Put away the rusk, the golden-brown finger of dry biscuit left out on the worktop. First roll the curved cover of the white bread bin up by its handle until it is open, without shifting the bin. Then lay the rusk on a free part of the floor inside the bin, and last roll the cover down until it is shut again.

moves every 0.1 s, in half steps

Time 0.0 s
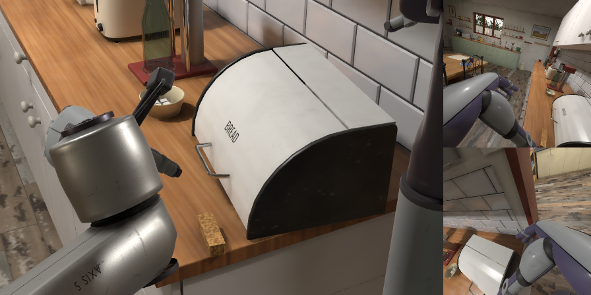C531 R572582462443564552581535547105t516488636i528615637m506616638r482616634 L475600415534565568585510448106t517512636i528385637m506384638r482384634

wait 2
Lr501510502
Lr504541499
Lr506569479
Lr505570459
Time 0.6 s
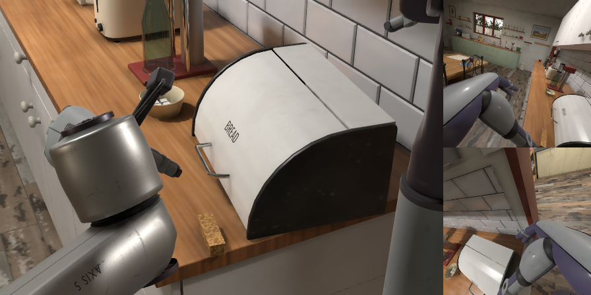C531 R572582462443564552581535547105t516488636i528615637m505616638r482616634 L475600415534565568585510448106t517512636i528385637m506384638r486424633

Lr503543463
hold
Lr500505490
Lr500503491
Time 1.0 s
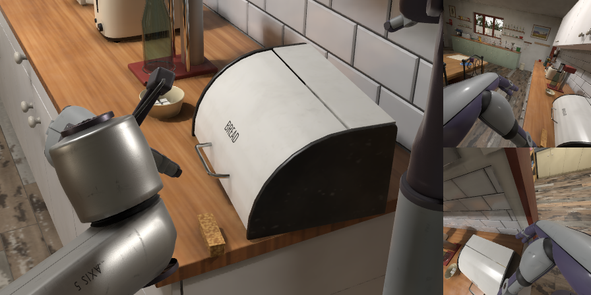C531 R572582462443564552581535547105t516488636i528615637m506616638r482616634 L475600415534565568585510448106t517512636i528385637m506384638r489467595

L502506511497502503500t500494501i499506501m500506500
L505516530492508506500t500489501i499511501m500512500
L508524551489514512500t500488501i499513500m500512500
L508528568486520517500t500488500i499510500m500512500
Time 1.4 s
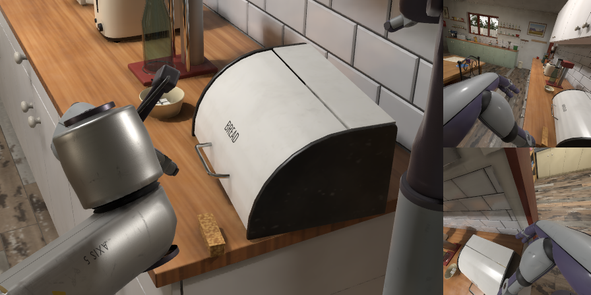C531 R572582462443564552581535547105t516488636i528615637m505616638r482616634 L476604421534570563581512443091t517502637i527395638m506395638r489469588

L510530580487528521500t500489500i499510500m500512500
L510532587491536522500t500488500i499511500m500512500
L510532587496540524500t500488500i499510500m500512500
L509530582500542525500t500489500i499510500m500512500
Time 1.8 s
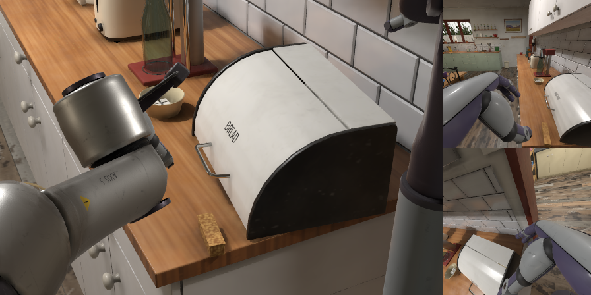C531 R572582462443564552581535547105t516488636i528615637m506616638r482616634 L478611439535580548561519423064t517489637i526408638m505409638r489469588

L509528576504544526500t500490500i499511500m500512500
L507528574507544524500t500491500i499512500m500512500
L508528570511544523500t500491500i499508500m500505500
L507528565513542522500t500492500i499507500m500505500
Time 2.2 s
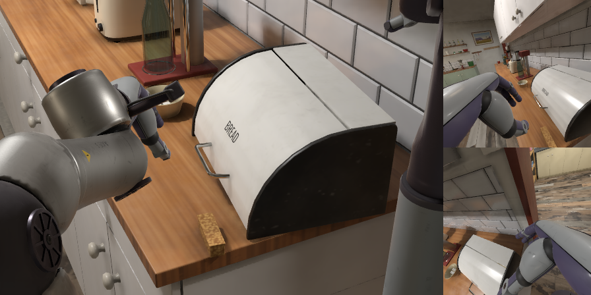C531 R573582462443564552581535547105t516488636i528615637m505616638r482616634 L480618455534585539528531409039t517477637i525421638m506423638r489469588

L506530561517542523500t500497500
L506532561521542524500t500501500m500501500
L506534561524538522500t500495499i500503499m500504499r500501498
L506538559524536520500t500498500i500500499m500501500r500501500
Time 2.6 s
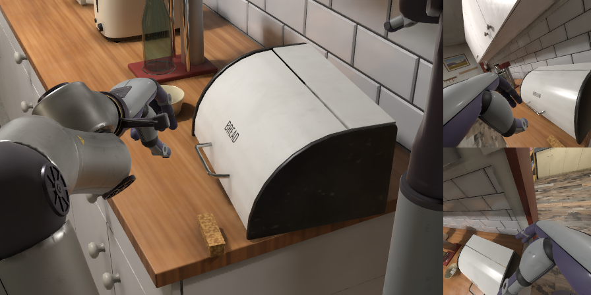C531 R572582462443564552581535547105t516488636i528615637m505616638r482616634 L482626468532586541493545411032t517474637i525426638m505425638r489469588

L507542557528536519500
L507546557531536518500i500499500r500500501
L509550558533534518500m500499500
L509556558535530517500
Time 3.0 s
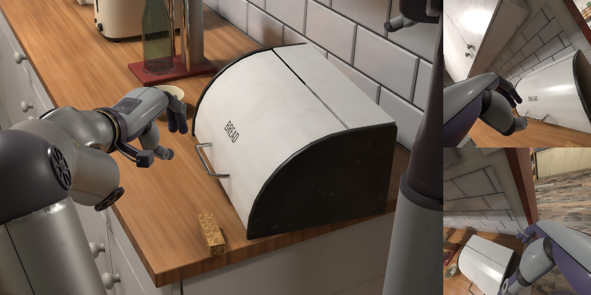C531 R572582462443564552581535547105t516488636i528615637m506616638r482616634 L483636481532580551463560429030t517472637i525425638m506426638r489470588

L510562560538528515500
L511570564538526515500
L515566559536520513500
L515556549529514507500
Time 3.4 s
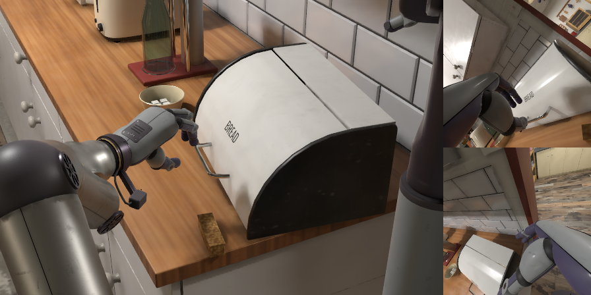C531 R572582462443564552581535547105t516488636i528615637m506616638r482616634 L486649495534568565444570456030t517472637i525425638m506425638r489470588

L513546540521510505500
L511534531516508504500
L508518518510504502500
hold
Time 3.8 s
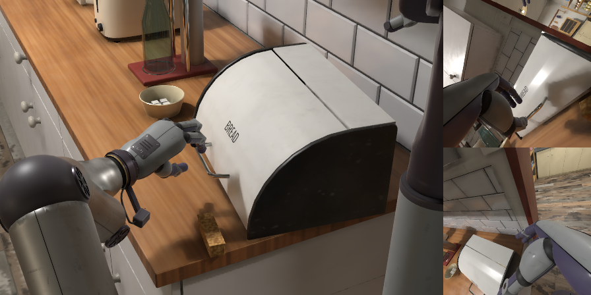C531 R572582462443564552581535547105t516488636i528615637m505616638r482616634 L489657502537561571440573468030t517472637i525425638m506425638r489470588

hold
L500500500
hold
L504510509
L511522523t500499500
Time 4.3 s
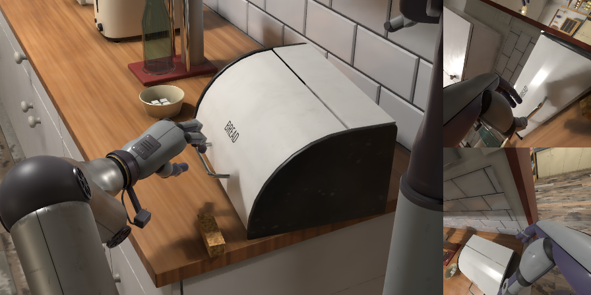C531 R572582462443564552581535547105t516488636i528615637m505616638r482616634 L489657503537560571440573468030t517472637i525425638m505425638r489470588

L517530533t500497500m500501500
L517528533t500492499i500503500m500503499r500500498
L516526528t500495500i500504500m500505500r500499500
L513520524t500496500i500504500
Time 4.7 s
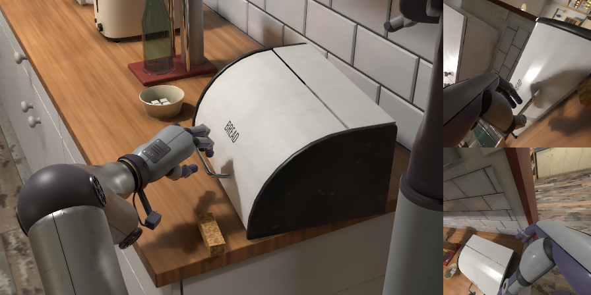C531 R572582462443564552581535547105t516488636i528615637m506616638r482616634 L492663510537561571440573468022t517466637i524428638m506428637r489469587

L508514516t500497500i500504500m500504500r500500501
L505510512t500496500i500504500m500505500
Lt500496500i500504500m500505500
L501502502t500496500i500504500m500504500
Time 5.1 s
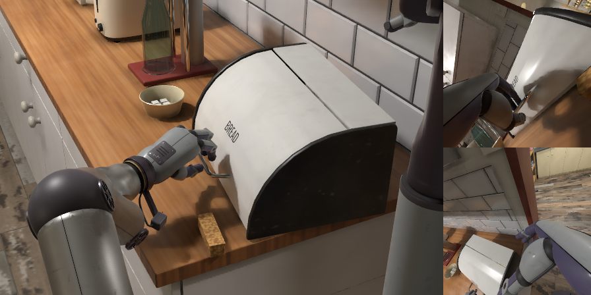C531 R572582462443564552581535547105t516488636i528615637m506616638r482616634 L494666512537561571440573468013t517462637i524433638m505434638r489469588

Lt500496500i500504500m500505500
Lt500496500i500504500m500499500
Lt500496500i500504500m500499500
Lt499496500i500504500
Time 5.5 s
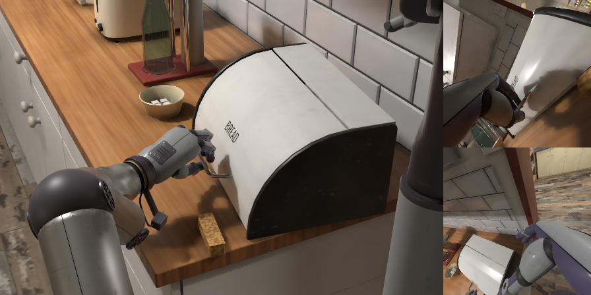C531 R572582462443564552581535547105t516488636i528615637m506616638r482616634 L494666512537561571440573468006t517458637i523437638m506434638r489469588

Lt499496500i500504500
Lt499500500i500504500
Lt500499499i500502500
L502490500t501493497i500502499m500504498r500500498
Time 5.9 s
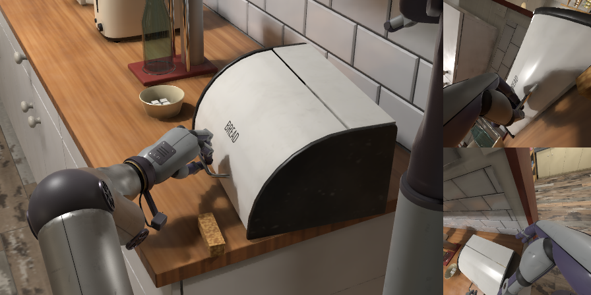C531 R572582462443564552581535547105t516488636i528615637m505616638r482616634 L494666512537561571440573468003t516457637i523441638m505434638r489469588

L506478501500500502500t501488496i500503498m500506498r500502495
L512460503501500504500t501490497i500502499m500504498
L516446504501502506500t501488496i500502499m500503499r500501495
L523436506498502508500t501487496m500504498r500501495
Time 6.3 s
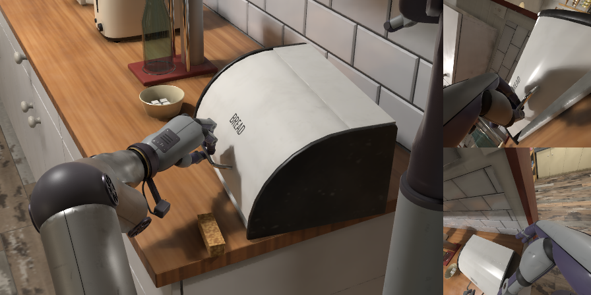C531 R572582462443564552581535547105t516488636i528615637m506616638r482616634 L496659513535562570438572468001t517457637i523443637m506436637r489471583

L533428510496500507500t501486495i500503498m500505498r500501495
L542426512498498508500t501485494i500504498m500506497r500501495
L546430513498500508500t502484494r500501495
L552436516498500508500t502485495m500507497r500501495
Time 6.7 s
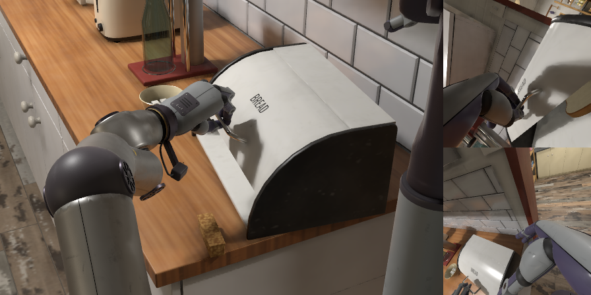C531 R572582462443564552581535547105t516488636i528615637m506616638r482616634 L504644515531565569433567467000t516455636i523443636m506436637r489472577

L555438517498500508500r500500495
L561444519498500508500r500500496
L565450520498498508500
L569456521498498508500
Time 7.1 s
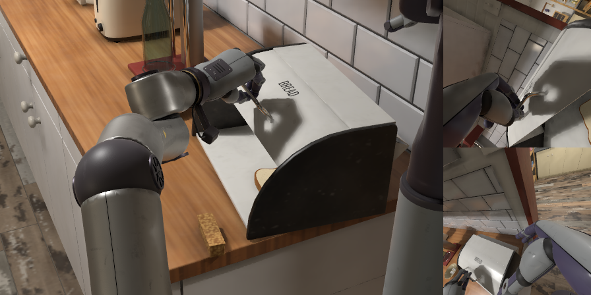C531 R572582462443564552581535547105t516488636i528615637m505616638r482616634 L517632519527569568429562466000t516455636i523443636m505435638r489472572

L571462521498500508500
L571470523498500508500
L567476522499500506500
L557482518499500504500t503487495i500505498m500509495r500500499
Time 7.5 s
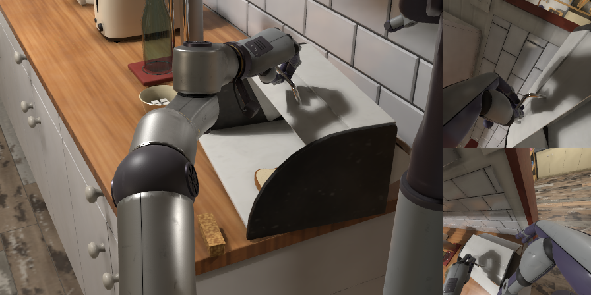C531 R572582462443564552581535547105t516488636i528615637m506616638r482616634 L533627524522572566425556464000t516454636i523443636m506435638r489472572

L548486516501500504500
L536488511
L525490508500500500500
L514492503500500500500
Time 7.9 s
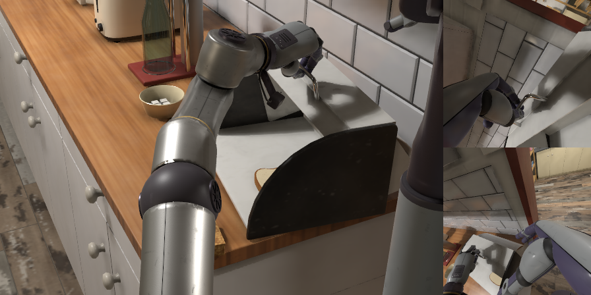C531 R572582462443564552581535547105t516488636i528615637m505616638r482616634 L541625526520573566424554464000t516455636i523443636m505436637r489472571

hold
hold
hold
hold
hold
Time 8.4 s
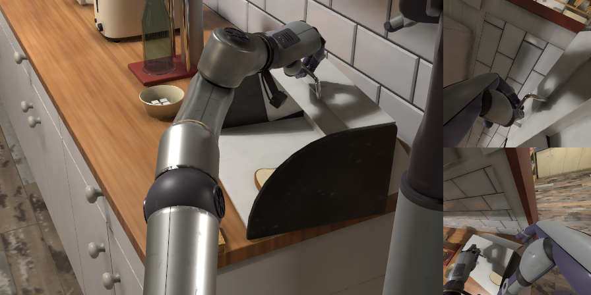C531 R572582462443564552581535547105t516488636i528615637m505616638r482616634 L542625527520572566424554464000t516455636i523443636m506436637r489472571

L498492500
hold
Lt503484495i500504499m500507497
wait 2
L500498500t501488496i500503499m500504498
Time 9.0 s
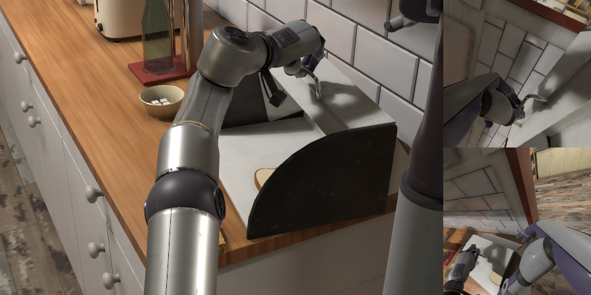C531 R572582462443564552581535547105t516488636i528615637m505616638r482616634 L541625527520572566424554464000t518456637i523443637m505437637r489472571

Lt500497499i500501500m500501500
Lt500501500i500499500m500499500
Lm500498500
Lt499501499i500498499m500497499
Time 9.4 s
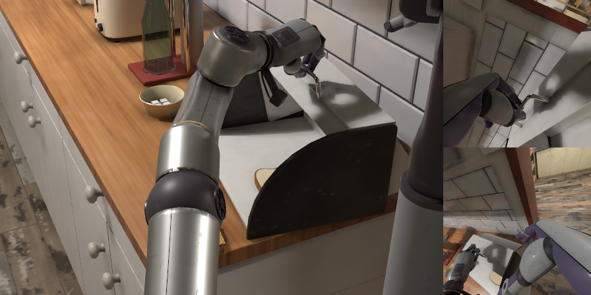C531 R572582462443564552581535547105t516488636i528615637m506616638r482616634 L541624527520572566424554464004t518459638i523441637m505436637r489472571

Lt499501499i500498499m500497500
Lt499507499i501493500m500493500r500500504
Lt499514499i501485501m500488501r500499510
Li501487501m500490501r500499512
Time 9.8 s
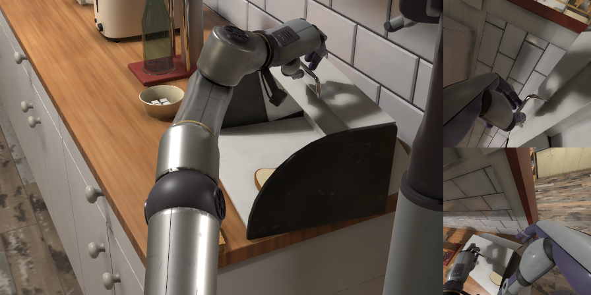C531 R572582462443564552581535547105t516488636i528615637m505616638r482616634 L541624527520572566424554464018t517465637i524434637m505428637r489472575

Lt499507500m500495501r500498510
Lm500501500r500498508
hold
Lt500499500m500502500r500499504
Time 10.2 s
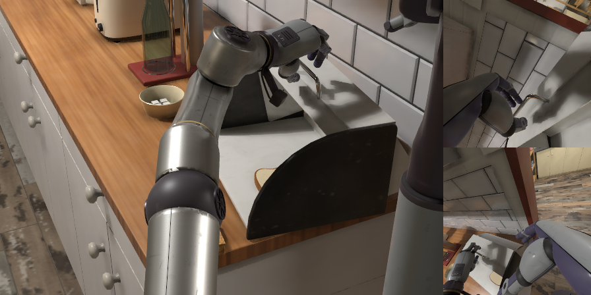C531 R572582462443564552581535547105t516488636i528615637m505616638r482616634 L541625527520572566424554464031t516472637i525426637m506424638r489470586

hold
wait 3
L500502500
hold
hold
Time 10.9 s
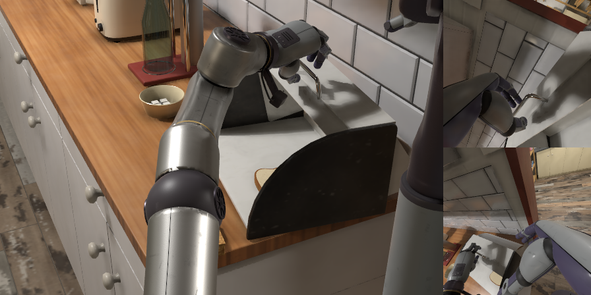C531 R572582462443564552581535547105t516488636i528615637m506616638r482616634 L541625527520572566424554464030t516472637i525426637m506425638r489470588

L500498498
L496488489498500501500
L491476475496502501500t500504500i500496500m500497500
L483470459493502502500t500509500i501491500m500491500
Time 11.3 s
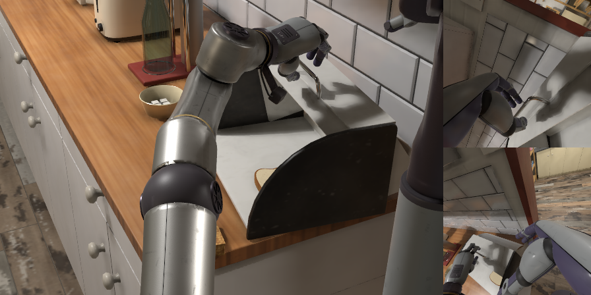C531 R572582462443564552581535547105t516488636i528615637m505616638r482616634 L541623524520573565423553464031t516472637i525425638m505425638r489470588

L476470445493504504500t500511500i501489500m500489500
L469476433494506507500
L459486420494508509500
L456502416496508509500
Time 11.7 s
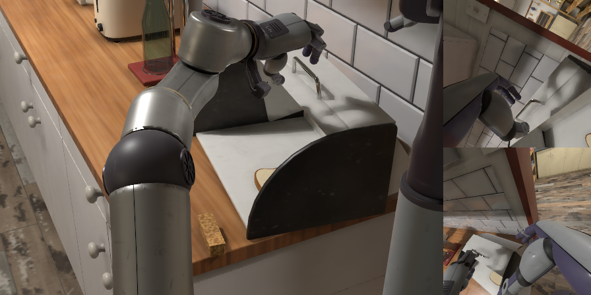C531 R572582462443564552581535547105t516488636i528615637m506616638r482616634 L534617510519577561420548465052t516483637i526414638m505414638r489470588

L454516415497506512500
L452528417499506514500
L454536419499506514500
L453542423501506515500
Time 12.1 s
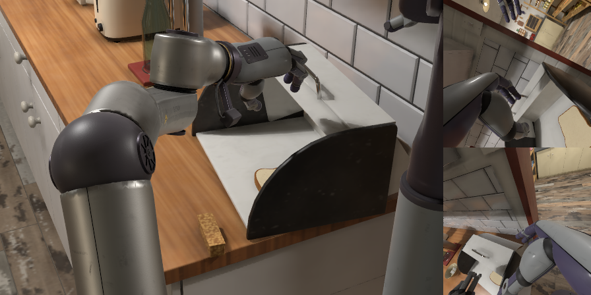C531 R572582462443564552581535547105t516488636i528615637m505616638r482616634 L523622492515578560414541469053t516483637i526414638m505414638r489470588

L455546423502504517500
L454552427502504517500
L455556430502504519500
L456560434502502519500
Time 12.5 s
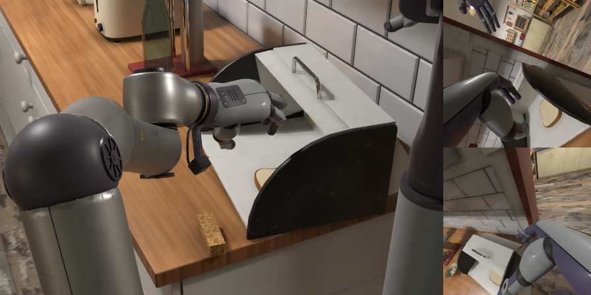C531 R572582462443564552581535547105t516488636i528615637m505616638r482616634 L513633476508578562409531473053t516483637i526414638m505414638r489470588

L458564436500502518500
L459570441498502518500
L461572448496502518500
L470568462492502515500
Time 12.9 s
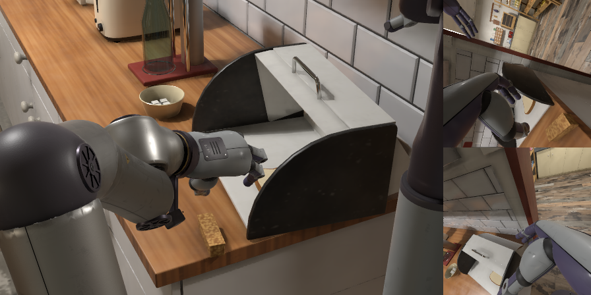C531 R572582462443564552581535547105t516488636i528615637m506616638r482616634 L504645464500578563406520474053t516483637i526414638m506414638r489470588

L477562476491502510500
L488552491492502508500
L494538501
L497520503498500501500
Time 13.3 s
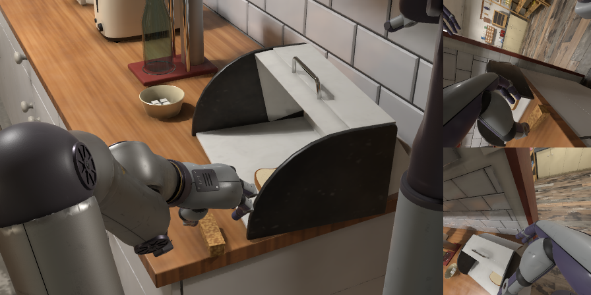C531 R573582462443564552581535547105t516488636i528615637m505616638r482616634 L500659460495581559404512475053t516483637i526414638m505414638r489470588

L500508500498500501500
L500500500
hold
hold
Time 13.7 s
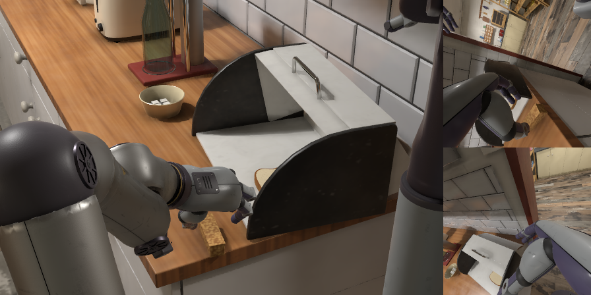C531 R572582462443564552581535547105t516488636i528615637m506616638r482616634 L500660460494581558404511474053t516483637i526414638m506414638r489470588

L500520508
L499540514t500498500i500502500m500502500
L499546514t500495500i500501500r500500499
L499542512t500497500i500502500r500499500
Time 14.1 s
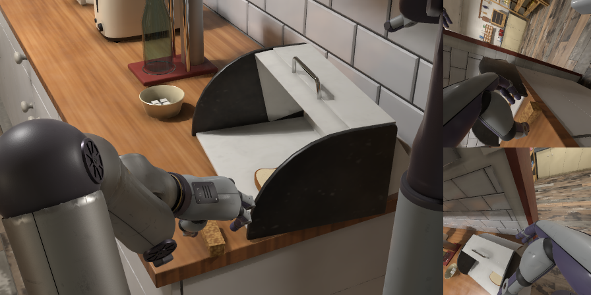C531 R572582462443564552581535547105t516488636i528615637m505616638r482616634 L499666462494581558404512474050t516481637i526415638m506415638r489470588

L499538512i500501500
L500528510t500496500i500503500m500503500r500500498
L501518506i500504500m500505500r500500501
L500510502i500504500r500500501
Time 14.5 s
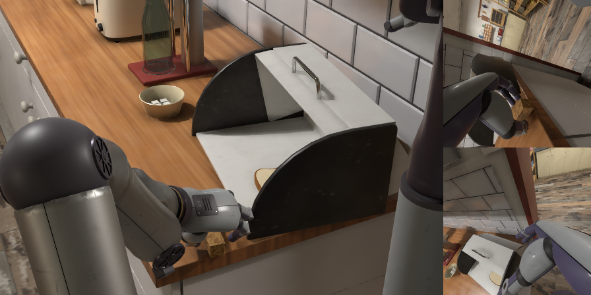C531 R572582462443564552581535547105t516488636i528615637m505616638r482616634 L499673464494581558404511474043t516477637i525418638m506418638r489469587

L500506502t500498500i500504500m500504500r500500501
Li500500501m500501500
Lt500494499i500502500m500503499r500501497
Lt500497500i500504500m500503500r500500499
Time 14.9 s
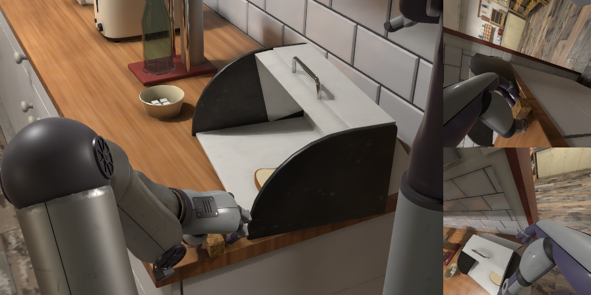C531 R572582462443564552581535547105t516488636i528615637m505616638r482616634 L499673465494581558404511474037t517475637i525420638m506422637r489469588

Lt500497500i499506500m500504500r500500501
Lt500498501m500504501
Lt500497500i500505500m500504500r500500501
Lt500496500i499506500m500505500
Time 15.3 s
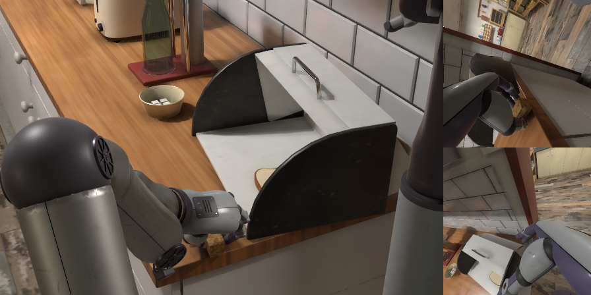C531 R572582462443564552581535547105t516488636i528615637m505616638r482616634 L499673465494581558404511474028t517471637i524426638m506426638r489469588

Lt500495500m500505500
Lt500501500m500499500
Lt500496499i500501499m500501499r500500499
Lt501492498i500503499m500503498r500501496
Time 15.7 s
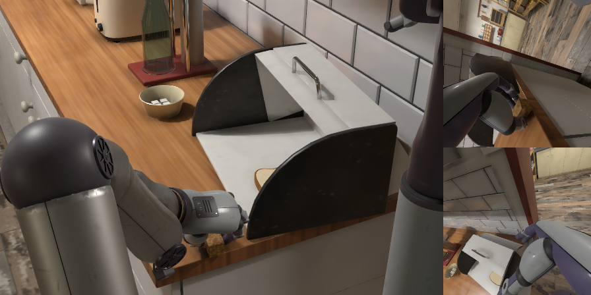C531 R572582462443564552581535547105t516488636i528615637m505616638r482616634 L499673465494581558404511474026t517471637i524430638m505427638r489469588

Lt501488497i500504498m500506498r500502495
Li500505498m500505498r500501495
Li500506498m500506498r500501495
Lr500501495
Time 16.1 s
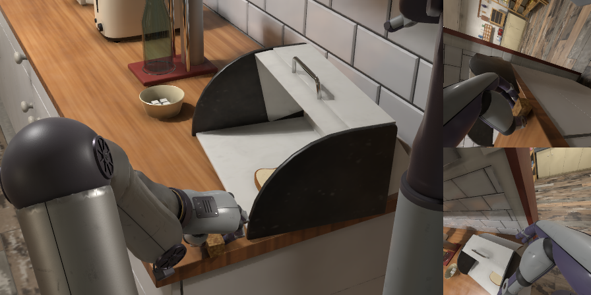C531 R572582462443564552581535547105t516488636i528615637m506616638r482616634 L499673465494581558404511474024t517469637i524429637m505428637r489471582

Lr500501495
Lr500501495
L500498500m500505499r500501495
L497486503r500501495
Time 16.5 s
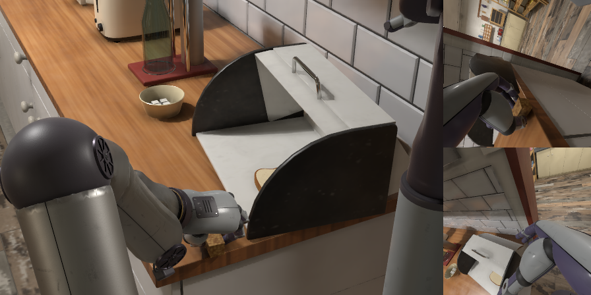C531 R572582462443564552581535547105t516488636i528615637m506616638r482616634 L499673465494581558404511474024t517469637i524429637m505429638r489472576

L494472509r500500495
L487464520
L482462533500498500500
L478462550
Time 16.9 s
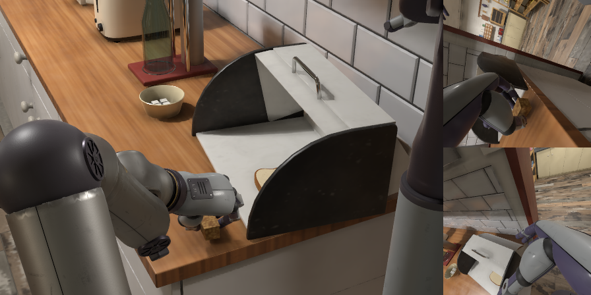C531 R572582462443564552581535547105t516488636i528615637m505616638r482616634 L497666469494581558404511474024t517469637i524429637m505429638r489472571

L475464568500496498500
L480470582500494498500
L491474590500494500500
L501478597502494500500
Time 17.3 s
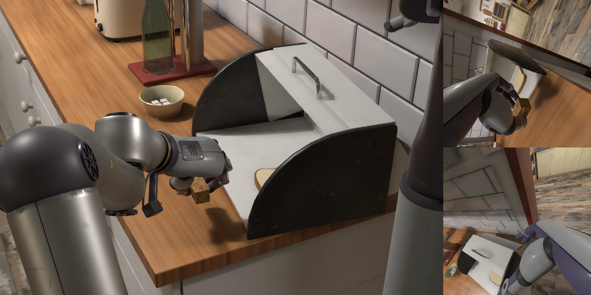C531 R573582462443564552581535547105t516488636i528615637m506616638r482616634 L493660486491582557405511470024t517469637i524429637m506429638r489472571

L514482598502494499500
L526488599
L534492597500496498500
L541498588
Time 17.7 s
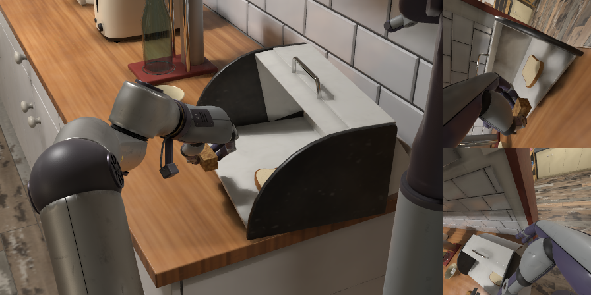C531 R572582462443564552581535547105t516488636i528615637m505616638r482616634 L497657507489582556406511466024t517469637i524429637m506429638r489472571

L547502579
L548506567
L548510559
L543512543
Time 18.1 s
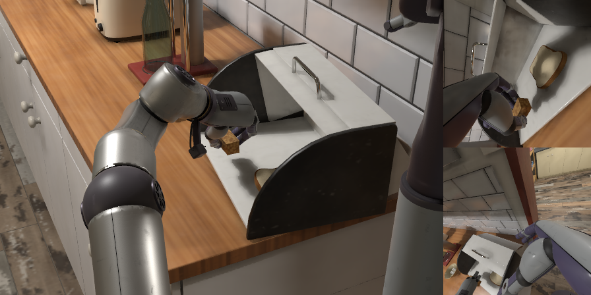C531 R572582462443564552581535547105t516488636i528615637m506616638r482616634 L507659522489582556407511466024t517469637i524429637m505429638r489472571

L534512531
L526512521
L521514513
L513506507t499490497i500505499r500500499
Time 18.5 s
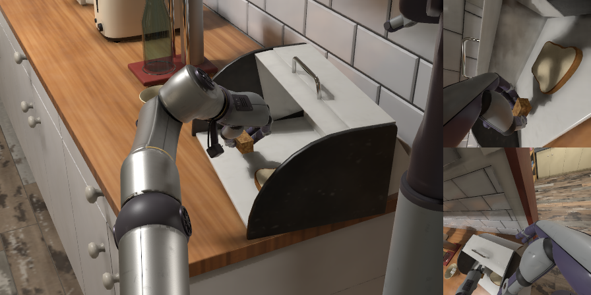C531 R572582462443564552581535547105t516488636i528615637m506616638r482616634 L514662526489582557407511466024t517469637i524429637m506429638r489472571

L503502503502500500500
hold
hold
L504516501
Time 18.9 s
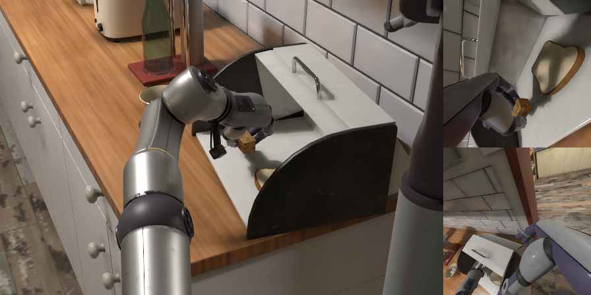C531 R572582462443564552581535547105t516488636i528615637m506616638r482616634 L514662527489581557407512466024t516469636i524430638m505429638r489472570

L510530500
L514534503
L514532503
L512528503
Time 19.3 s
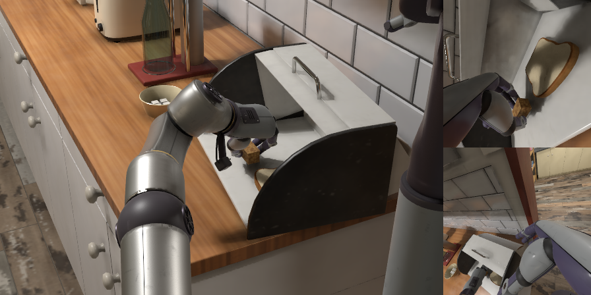C531 R572582462443564552581535547105t516488636i528615637m506616638r482616634 L517669527489581557407512466024t516469636i524430638m505429638r489472570

L508516502
L506510501
L502506500
L502506500
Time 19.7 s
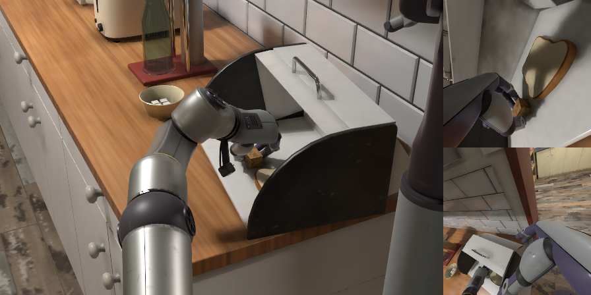C531 R572582462443564552581535547105t516488636i528615637m505616638r482616634 L518671528489581557407512466024t516470636i524430638m505429638r489472570

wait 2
Lt502490498m500506497
Lt501492499i500504499m500504498
Lt500497500i500501500m500501500
Lt500501500i500499500m500499501
Li500498500m500498500
Lt500502500i500498500m500498500
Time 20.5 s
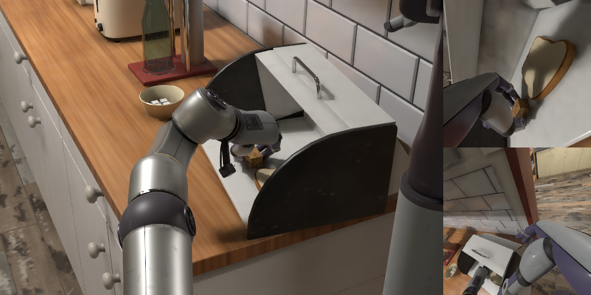C531 R572582462443564552581535547105t516488636i528615637m506616638r482616634 L518672528489581557407512466027t515471636i524428638m505427638r489472570

Lt500502500i500497500m500497500
Lt501506500i501493500m500493500r500500503
Lt501510500i501491500m500492500r500499510
Lt502512500r500499510
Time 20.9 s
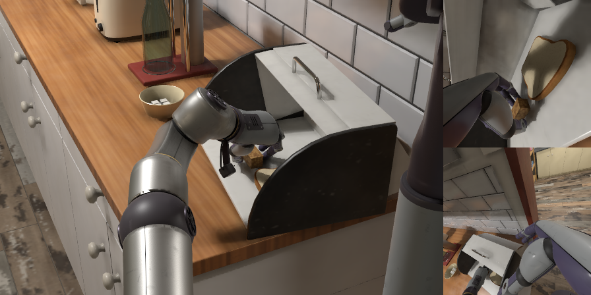C531 R573582462443564552581535547105t516488636i528615637m505616638r482616634 L518672528489581557407512466040t515476636i525420638m505420638r489472576

Lt503510500r500498510
Lt503508501r500498509
Lt504506501
Lr500499505
hold
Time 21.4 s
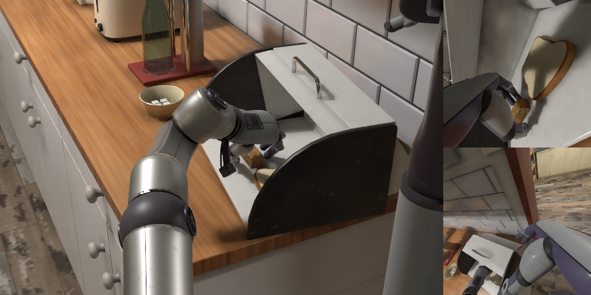C531 R573582462443564552581535547105t516488636i528615637m505616638r482616634 L518672528489581557407511466048t515483637i525418638m506418638r489470588

Lt504503501
Lt504502501
Lt505501501
L498502501
L494490499t505501500
L487474493t502498500i500503500m500504500
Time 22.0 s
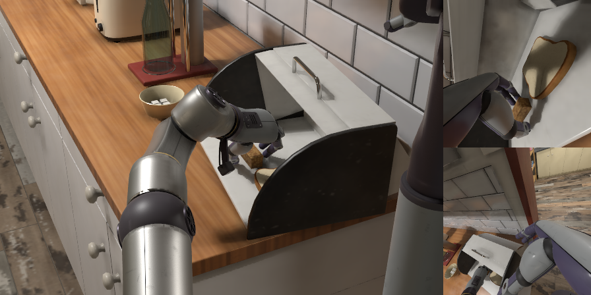C531 R572582462443564552581535547105t516488636i528615637m505616638r482616634 L517670527489581557407511466048t519483637i525418638m505418638r489470588

L477452486t499494500i500505500m500506500
L468440478t497494500
L462430470t498494500i500504500m500504500
L461422464t499494500
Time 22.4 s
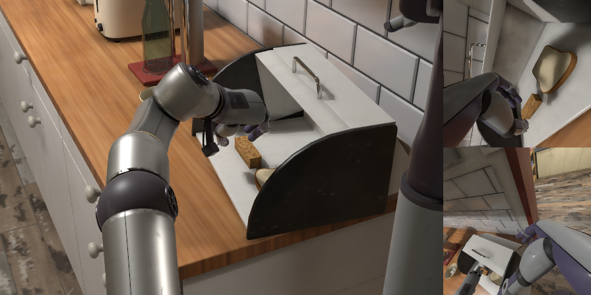C531 R572582462443564552581535547105t516488636i528615637m505616638r482616634 L510656522489581558407512466036t517476637i525424638m505425638r489470588

L466416461499500496500t500498499i500501500
L477414459500500492500t500494499i500503500m500503499r500500498
L490410463503498486500t500498500i500501500m500500499r500499500
L506412466504496482500
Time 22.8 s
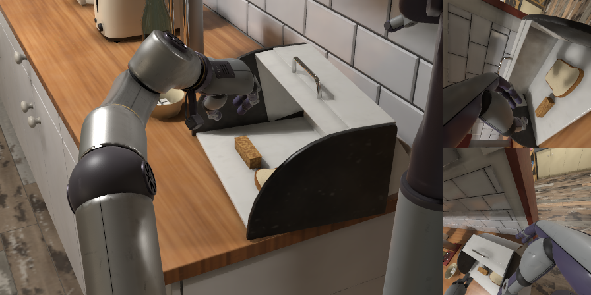C531 R572582462443564552581535547105t516488636i528615637m505616638r482616634 L506637514495581559408520465029t517471637i525426638m505426637r489469587

L525414471505496479500i500499500m500499500r500500501
L542420479506498477500
L556428489506496475500
L569436496506496475500
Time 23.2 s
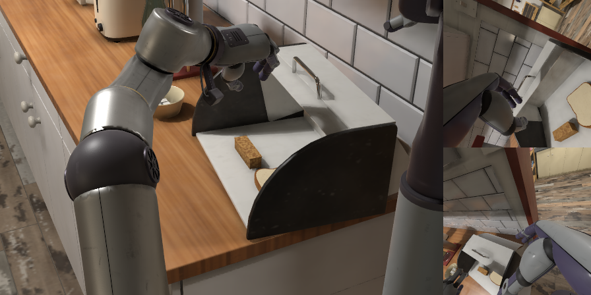C531 R572582462443564552581535547105t516488636i528615637m505616638r482616634 L517620510508578562414537464030t517472637i525425638m505426637r489469588

L577448504506496477500
L581460513505496479500
L575476520504498482500
L564492526503498486500
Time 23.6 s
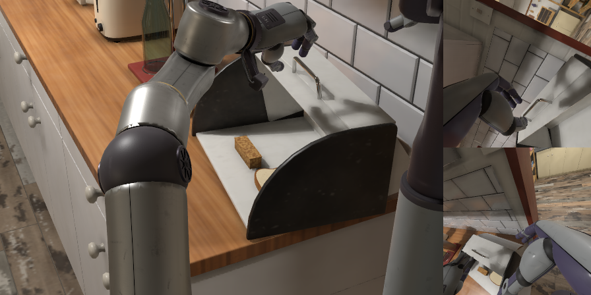C531 R572582462443564552581535547105t516488636i528615637m505616638r482616634 L534613513517574565422550463030t517472637i525425638m505426637r489469588

L545506527504498491500
L527512523503500495500
L511508513
L505502505500500498500
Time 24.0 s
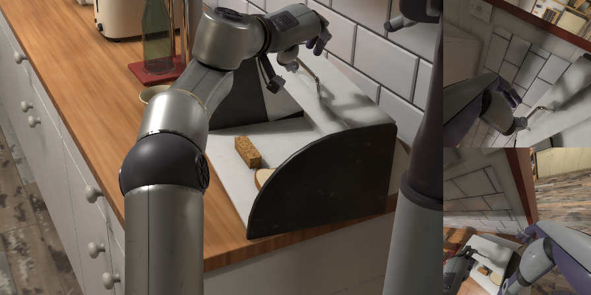C531 R572582462443564552581535547105t516488636i528615637m505616638r482616634 L539614517520573566423553464030t517472637i525425638m506426637r489469588

hold
hold
L503516513
L506534526t500498499i500502500m500502500
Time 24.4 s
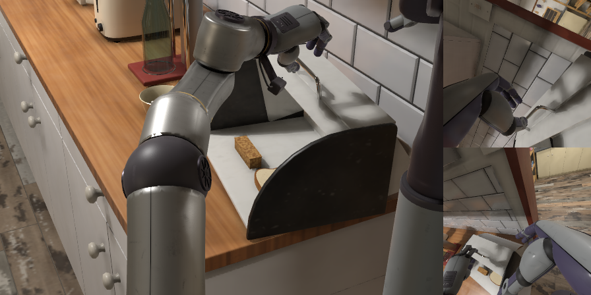C531 R573582462443564552581535547105t516488636i528615637m505616638r482616634 L540617519520573566424554464030t517472637i525425638m505426637r489469588

L509540533t500495499m500501500r500500499
L507532530t500497500m500501500r500500501
L508528527t500496500i500505500m500504500r500500501
L506522520r500500501
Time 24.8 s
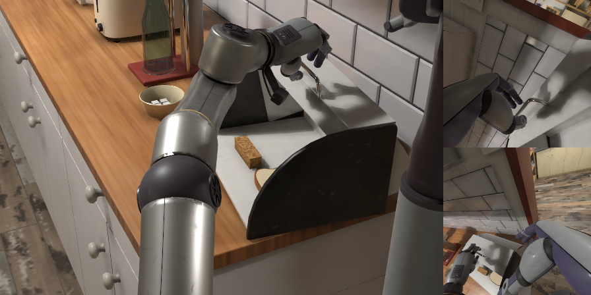C531 R572582462443564552581535547105t516488636i528615637m506616638r482616634 L542624525520573566424554464022t517468637i524429638m506429637r489469589

L503514515t500496500i500505500m500504500
L502508509t499496500i500505500m500504500r500500499
L501506504i500505500m500504500
Lt500496500i500505500m500504500
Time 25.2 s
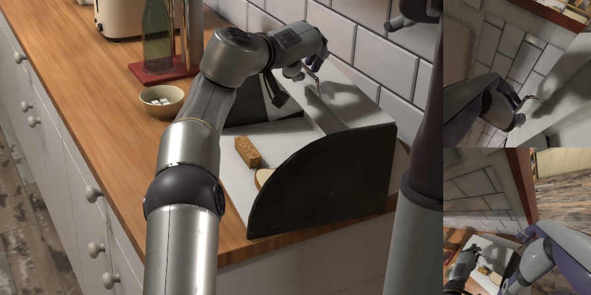C531 R572582462443564552581535547105t516488636i528615637m506616638r482616634 L542625526520573566424554464013t516463637i524435638m506434637r489469588

Lt500496500i500505500m500504500
Lt500496500i500505500m500504500
Lt500496500i500505500m500499500
L500500500t500496500i500505500
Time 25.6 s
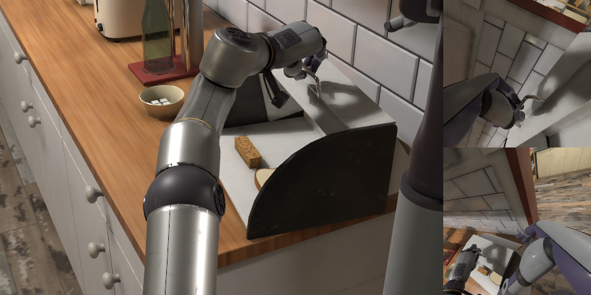C531 R572582462443564552581535547105t516488636i528615637m505616638r482616634 L542625526520573566424554464004t517459637i523441638m505435638r489469588

L500500500t500496500
Lt500496500
L498500500t500500499
L486500497500500498500t500496498i500504498m500503499r500500499
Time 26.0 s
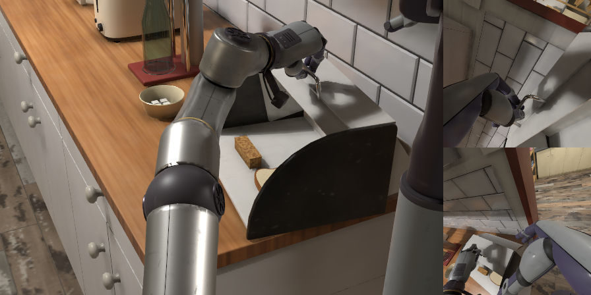C531 R573582462443564552581535547105t516488636i528615637m506616638r482616634 L542625526520573566424554464003t517457637i523442639m506434638r489469588

L473500493t501492497i499506497m500505498r500502495
L456504487501500496500t501492497
L442508484501500494500t501491497i499507498m500505498r500501495
L429516479502500492500t501490497i499508498m500506498r500501495
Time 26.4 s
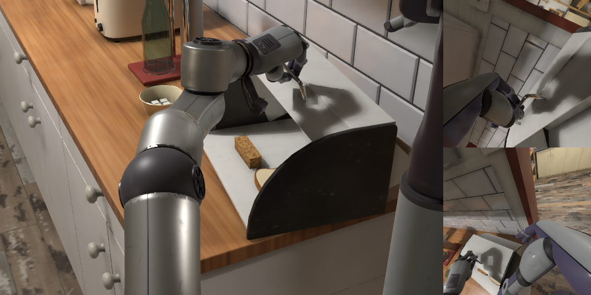C531 R573582462443564552581535547105t516488636i528615637m505616638r482616634 L532627523523571566426557465000t517455636i523442638m506434638r489471582

L421524477502498492500t501489496i499509497m500507497r500501495
L421534477502498492500t501488496i499510496m500507497r500501495
L425540478502500492500r500501495
L429546479502500492500t501487495r500501495
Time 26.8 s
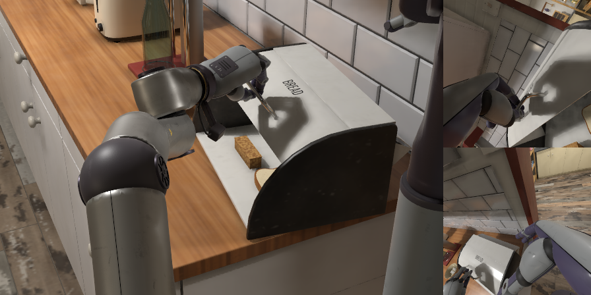C531 R572582462443564552581535547105t516488636i528615637m506616638r482616634 L516633519528568568430563466000t517455636i523444638m506436637r489472576

L433552480502500492500r500500495
L438556483502500492500r500500496
L444560485502500492500r500500497
L450564486500500492500r500500498
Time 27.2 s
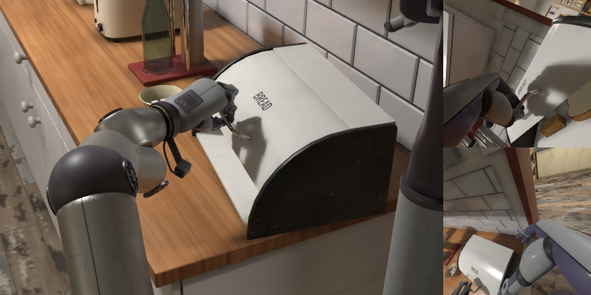C531 R573582462443564552581535547105t516488636i528615637m505616638r482616634 L503646515532564570434568468000t517454636i523444638m506436637r489472571

L454566487500500492500
L462566489502500492500
L469564493501500494500
L477552494501500494500
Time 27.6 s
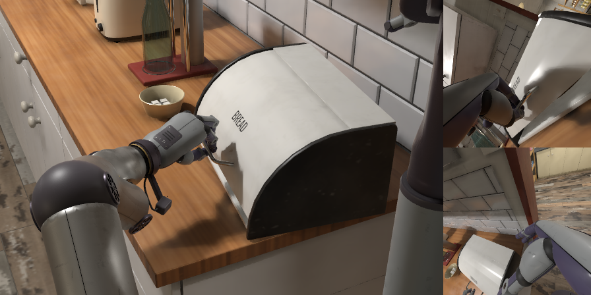C531 R573582462443564552581535547105t516488636i528615637m506616638r482616634 L496660513536561570438572469000t518454636i523444638m505436637r489472571

L484540496
L488530497499498498500
L492518498499498498500
L494506499500500498500
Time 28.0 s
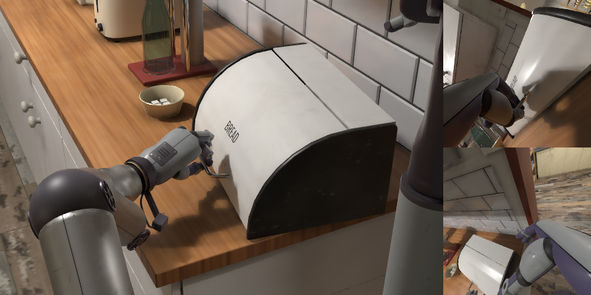C531 R573582462443564552581535547105t516488636i528615637m506616638r482616634 L494666512537560571440574469000t518454636i523444638m505436637r489472571

L496500499
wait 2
Lt500494498i500504499m500503499
Lt501500500i500501500m500501500
Lt500501500i500499500m500499500
Lt500502500i500499500m500499500
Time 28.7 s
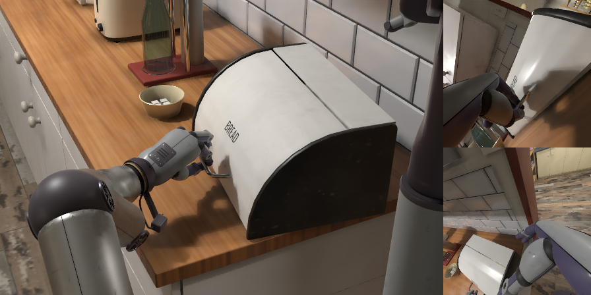C531 R572582462443564552581535547105t516488636i528615637m505616638r482616634 L494666512537560571440574469001t518455636i523442639m505434638r489472571

L498500501t500502499i500498499m500498499
Lt500503500i500498499m500498499
Lt500510501i501488500m500491500r500500507
Lt499514501i502482499m500486500r500499510
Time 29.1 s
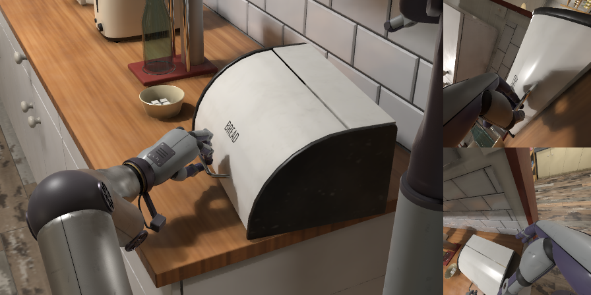C531 R572582462443564552581535547105t516488636i528615637m506616638r482616634 L494666512537560571440574469009t517459636i523437638m505430637r489472572

Li501485500m500490501r500499512
Li501494499m500498500r500498510
Lt500503500m500503500r500498507
Li500502500m500505500r500498505
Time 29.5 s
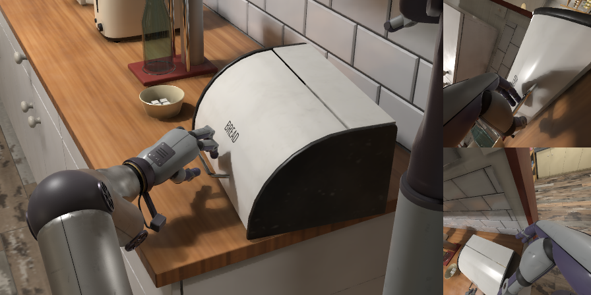C531 R573582462443564552581535547105t516488636i528615637m505616638r482616634 L494666512537560571440574469031t517471636i525424637m505422638r489471585

L498494493
L492486484498498500500
L484474472496498499500t500508500i501493500m500494500
L481462460496500499500t500511500i501490500m500490500
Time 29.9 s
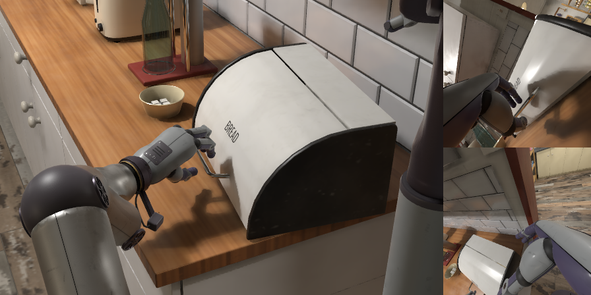C531 R572582462443564552581535547105t516488636i528615637m505616638r482616634 L492663509536561571440573467032t517473637i525424638m506424638r489469588

L476448453494502499500t500509500
L473436448492502498500
L475426451494502499500m500499500
L483420459498504500500
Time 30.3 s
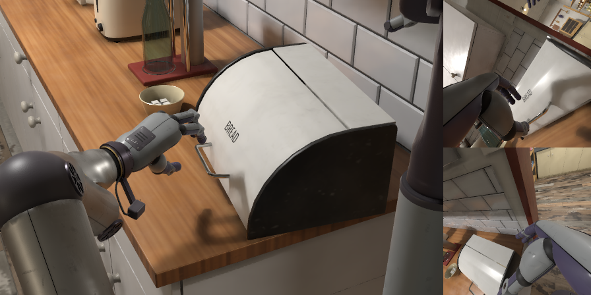C531 R572582462443564552581535547105t516488636i528615637m506616638r482616634 L487650498537563568441573465050t517481637i526415638m506415638r489469588

L489422467504502501500
L492430471508500502500
L493444476506500501500
L492460482504500501500
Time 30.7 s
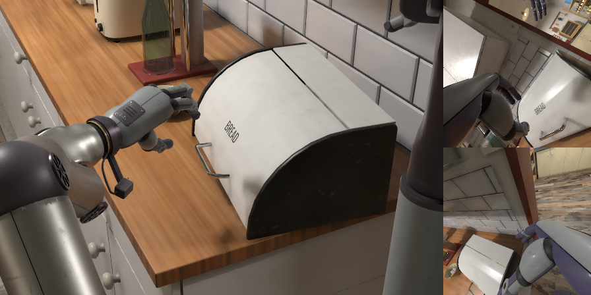C531 R572582462443564552581535547105t516488636i528615637m506616638r482616634 L485635491537561570440573468050t517482637i526415638m505415638r489469588

L495476488
L498490493
hold
hold
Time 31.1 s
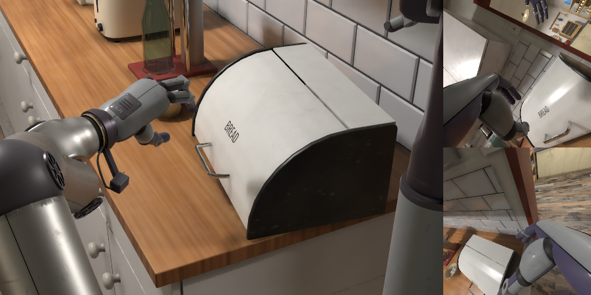C531 R572582462443564552581535547105t516488636i528615637m506616638r482616634 L484631490537561570440573469050t517482637i526415638m505415638r489469588

hold
hold
hold
hold
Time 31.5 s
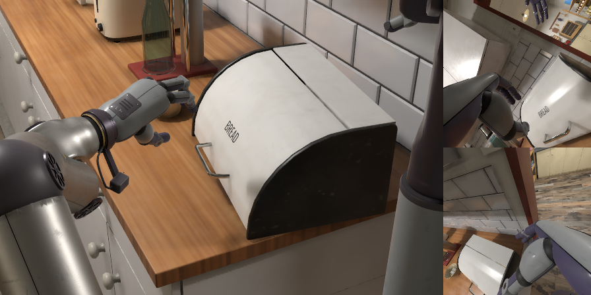C531 R572582462443564552581535547105t516488636i528615637m506616638r482616634 L484632490537561570440573469050t517482637i526415638m505415638r489469588

hold
hold
hold
hold
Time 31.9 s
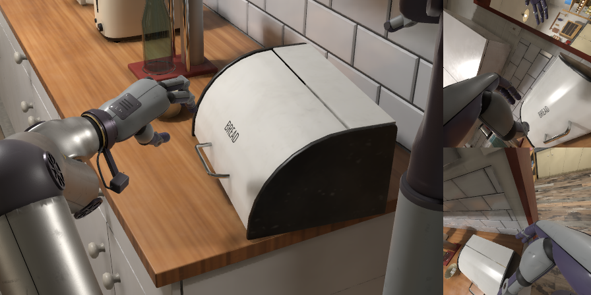C531 R572582462443564552581535547105t516488636i528615637m505616638r482616634 L484632490537561570440573469050t517482637i526415638m506415638r489469588

done
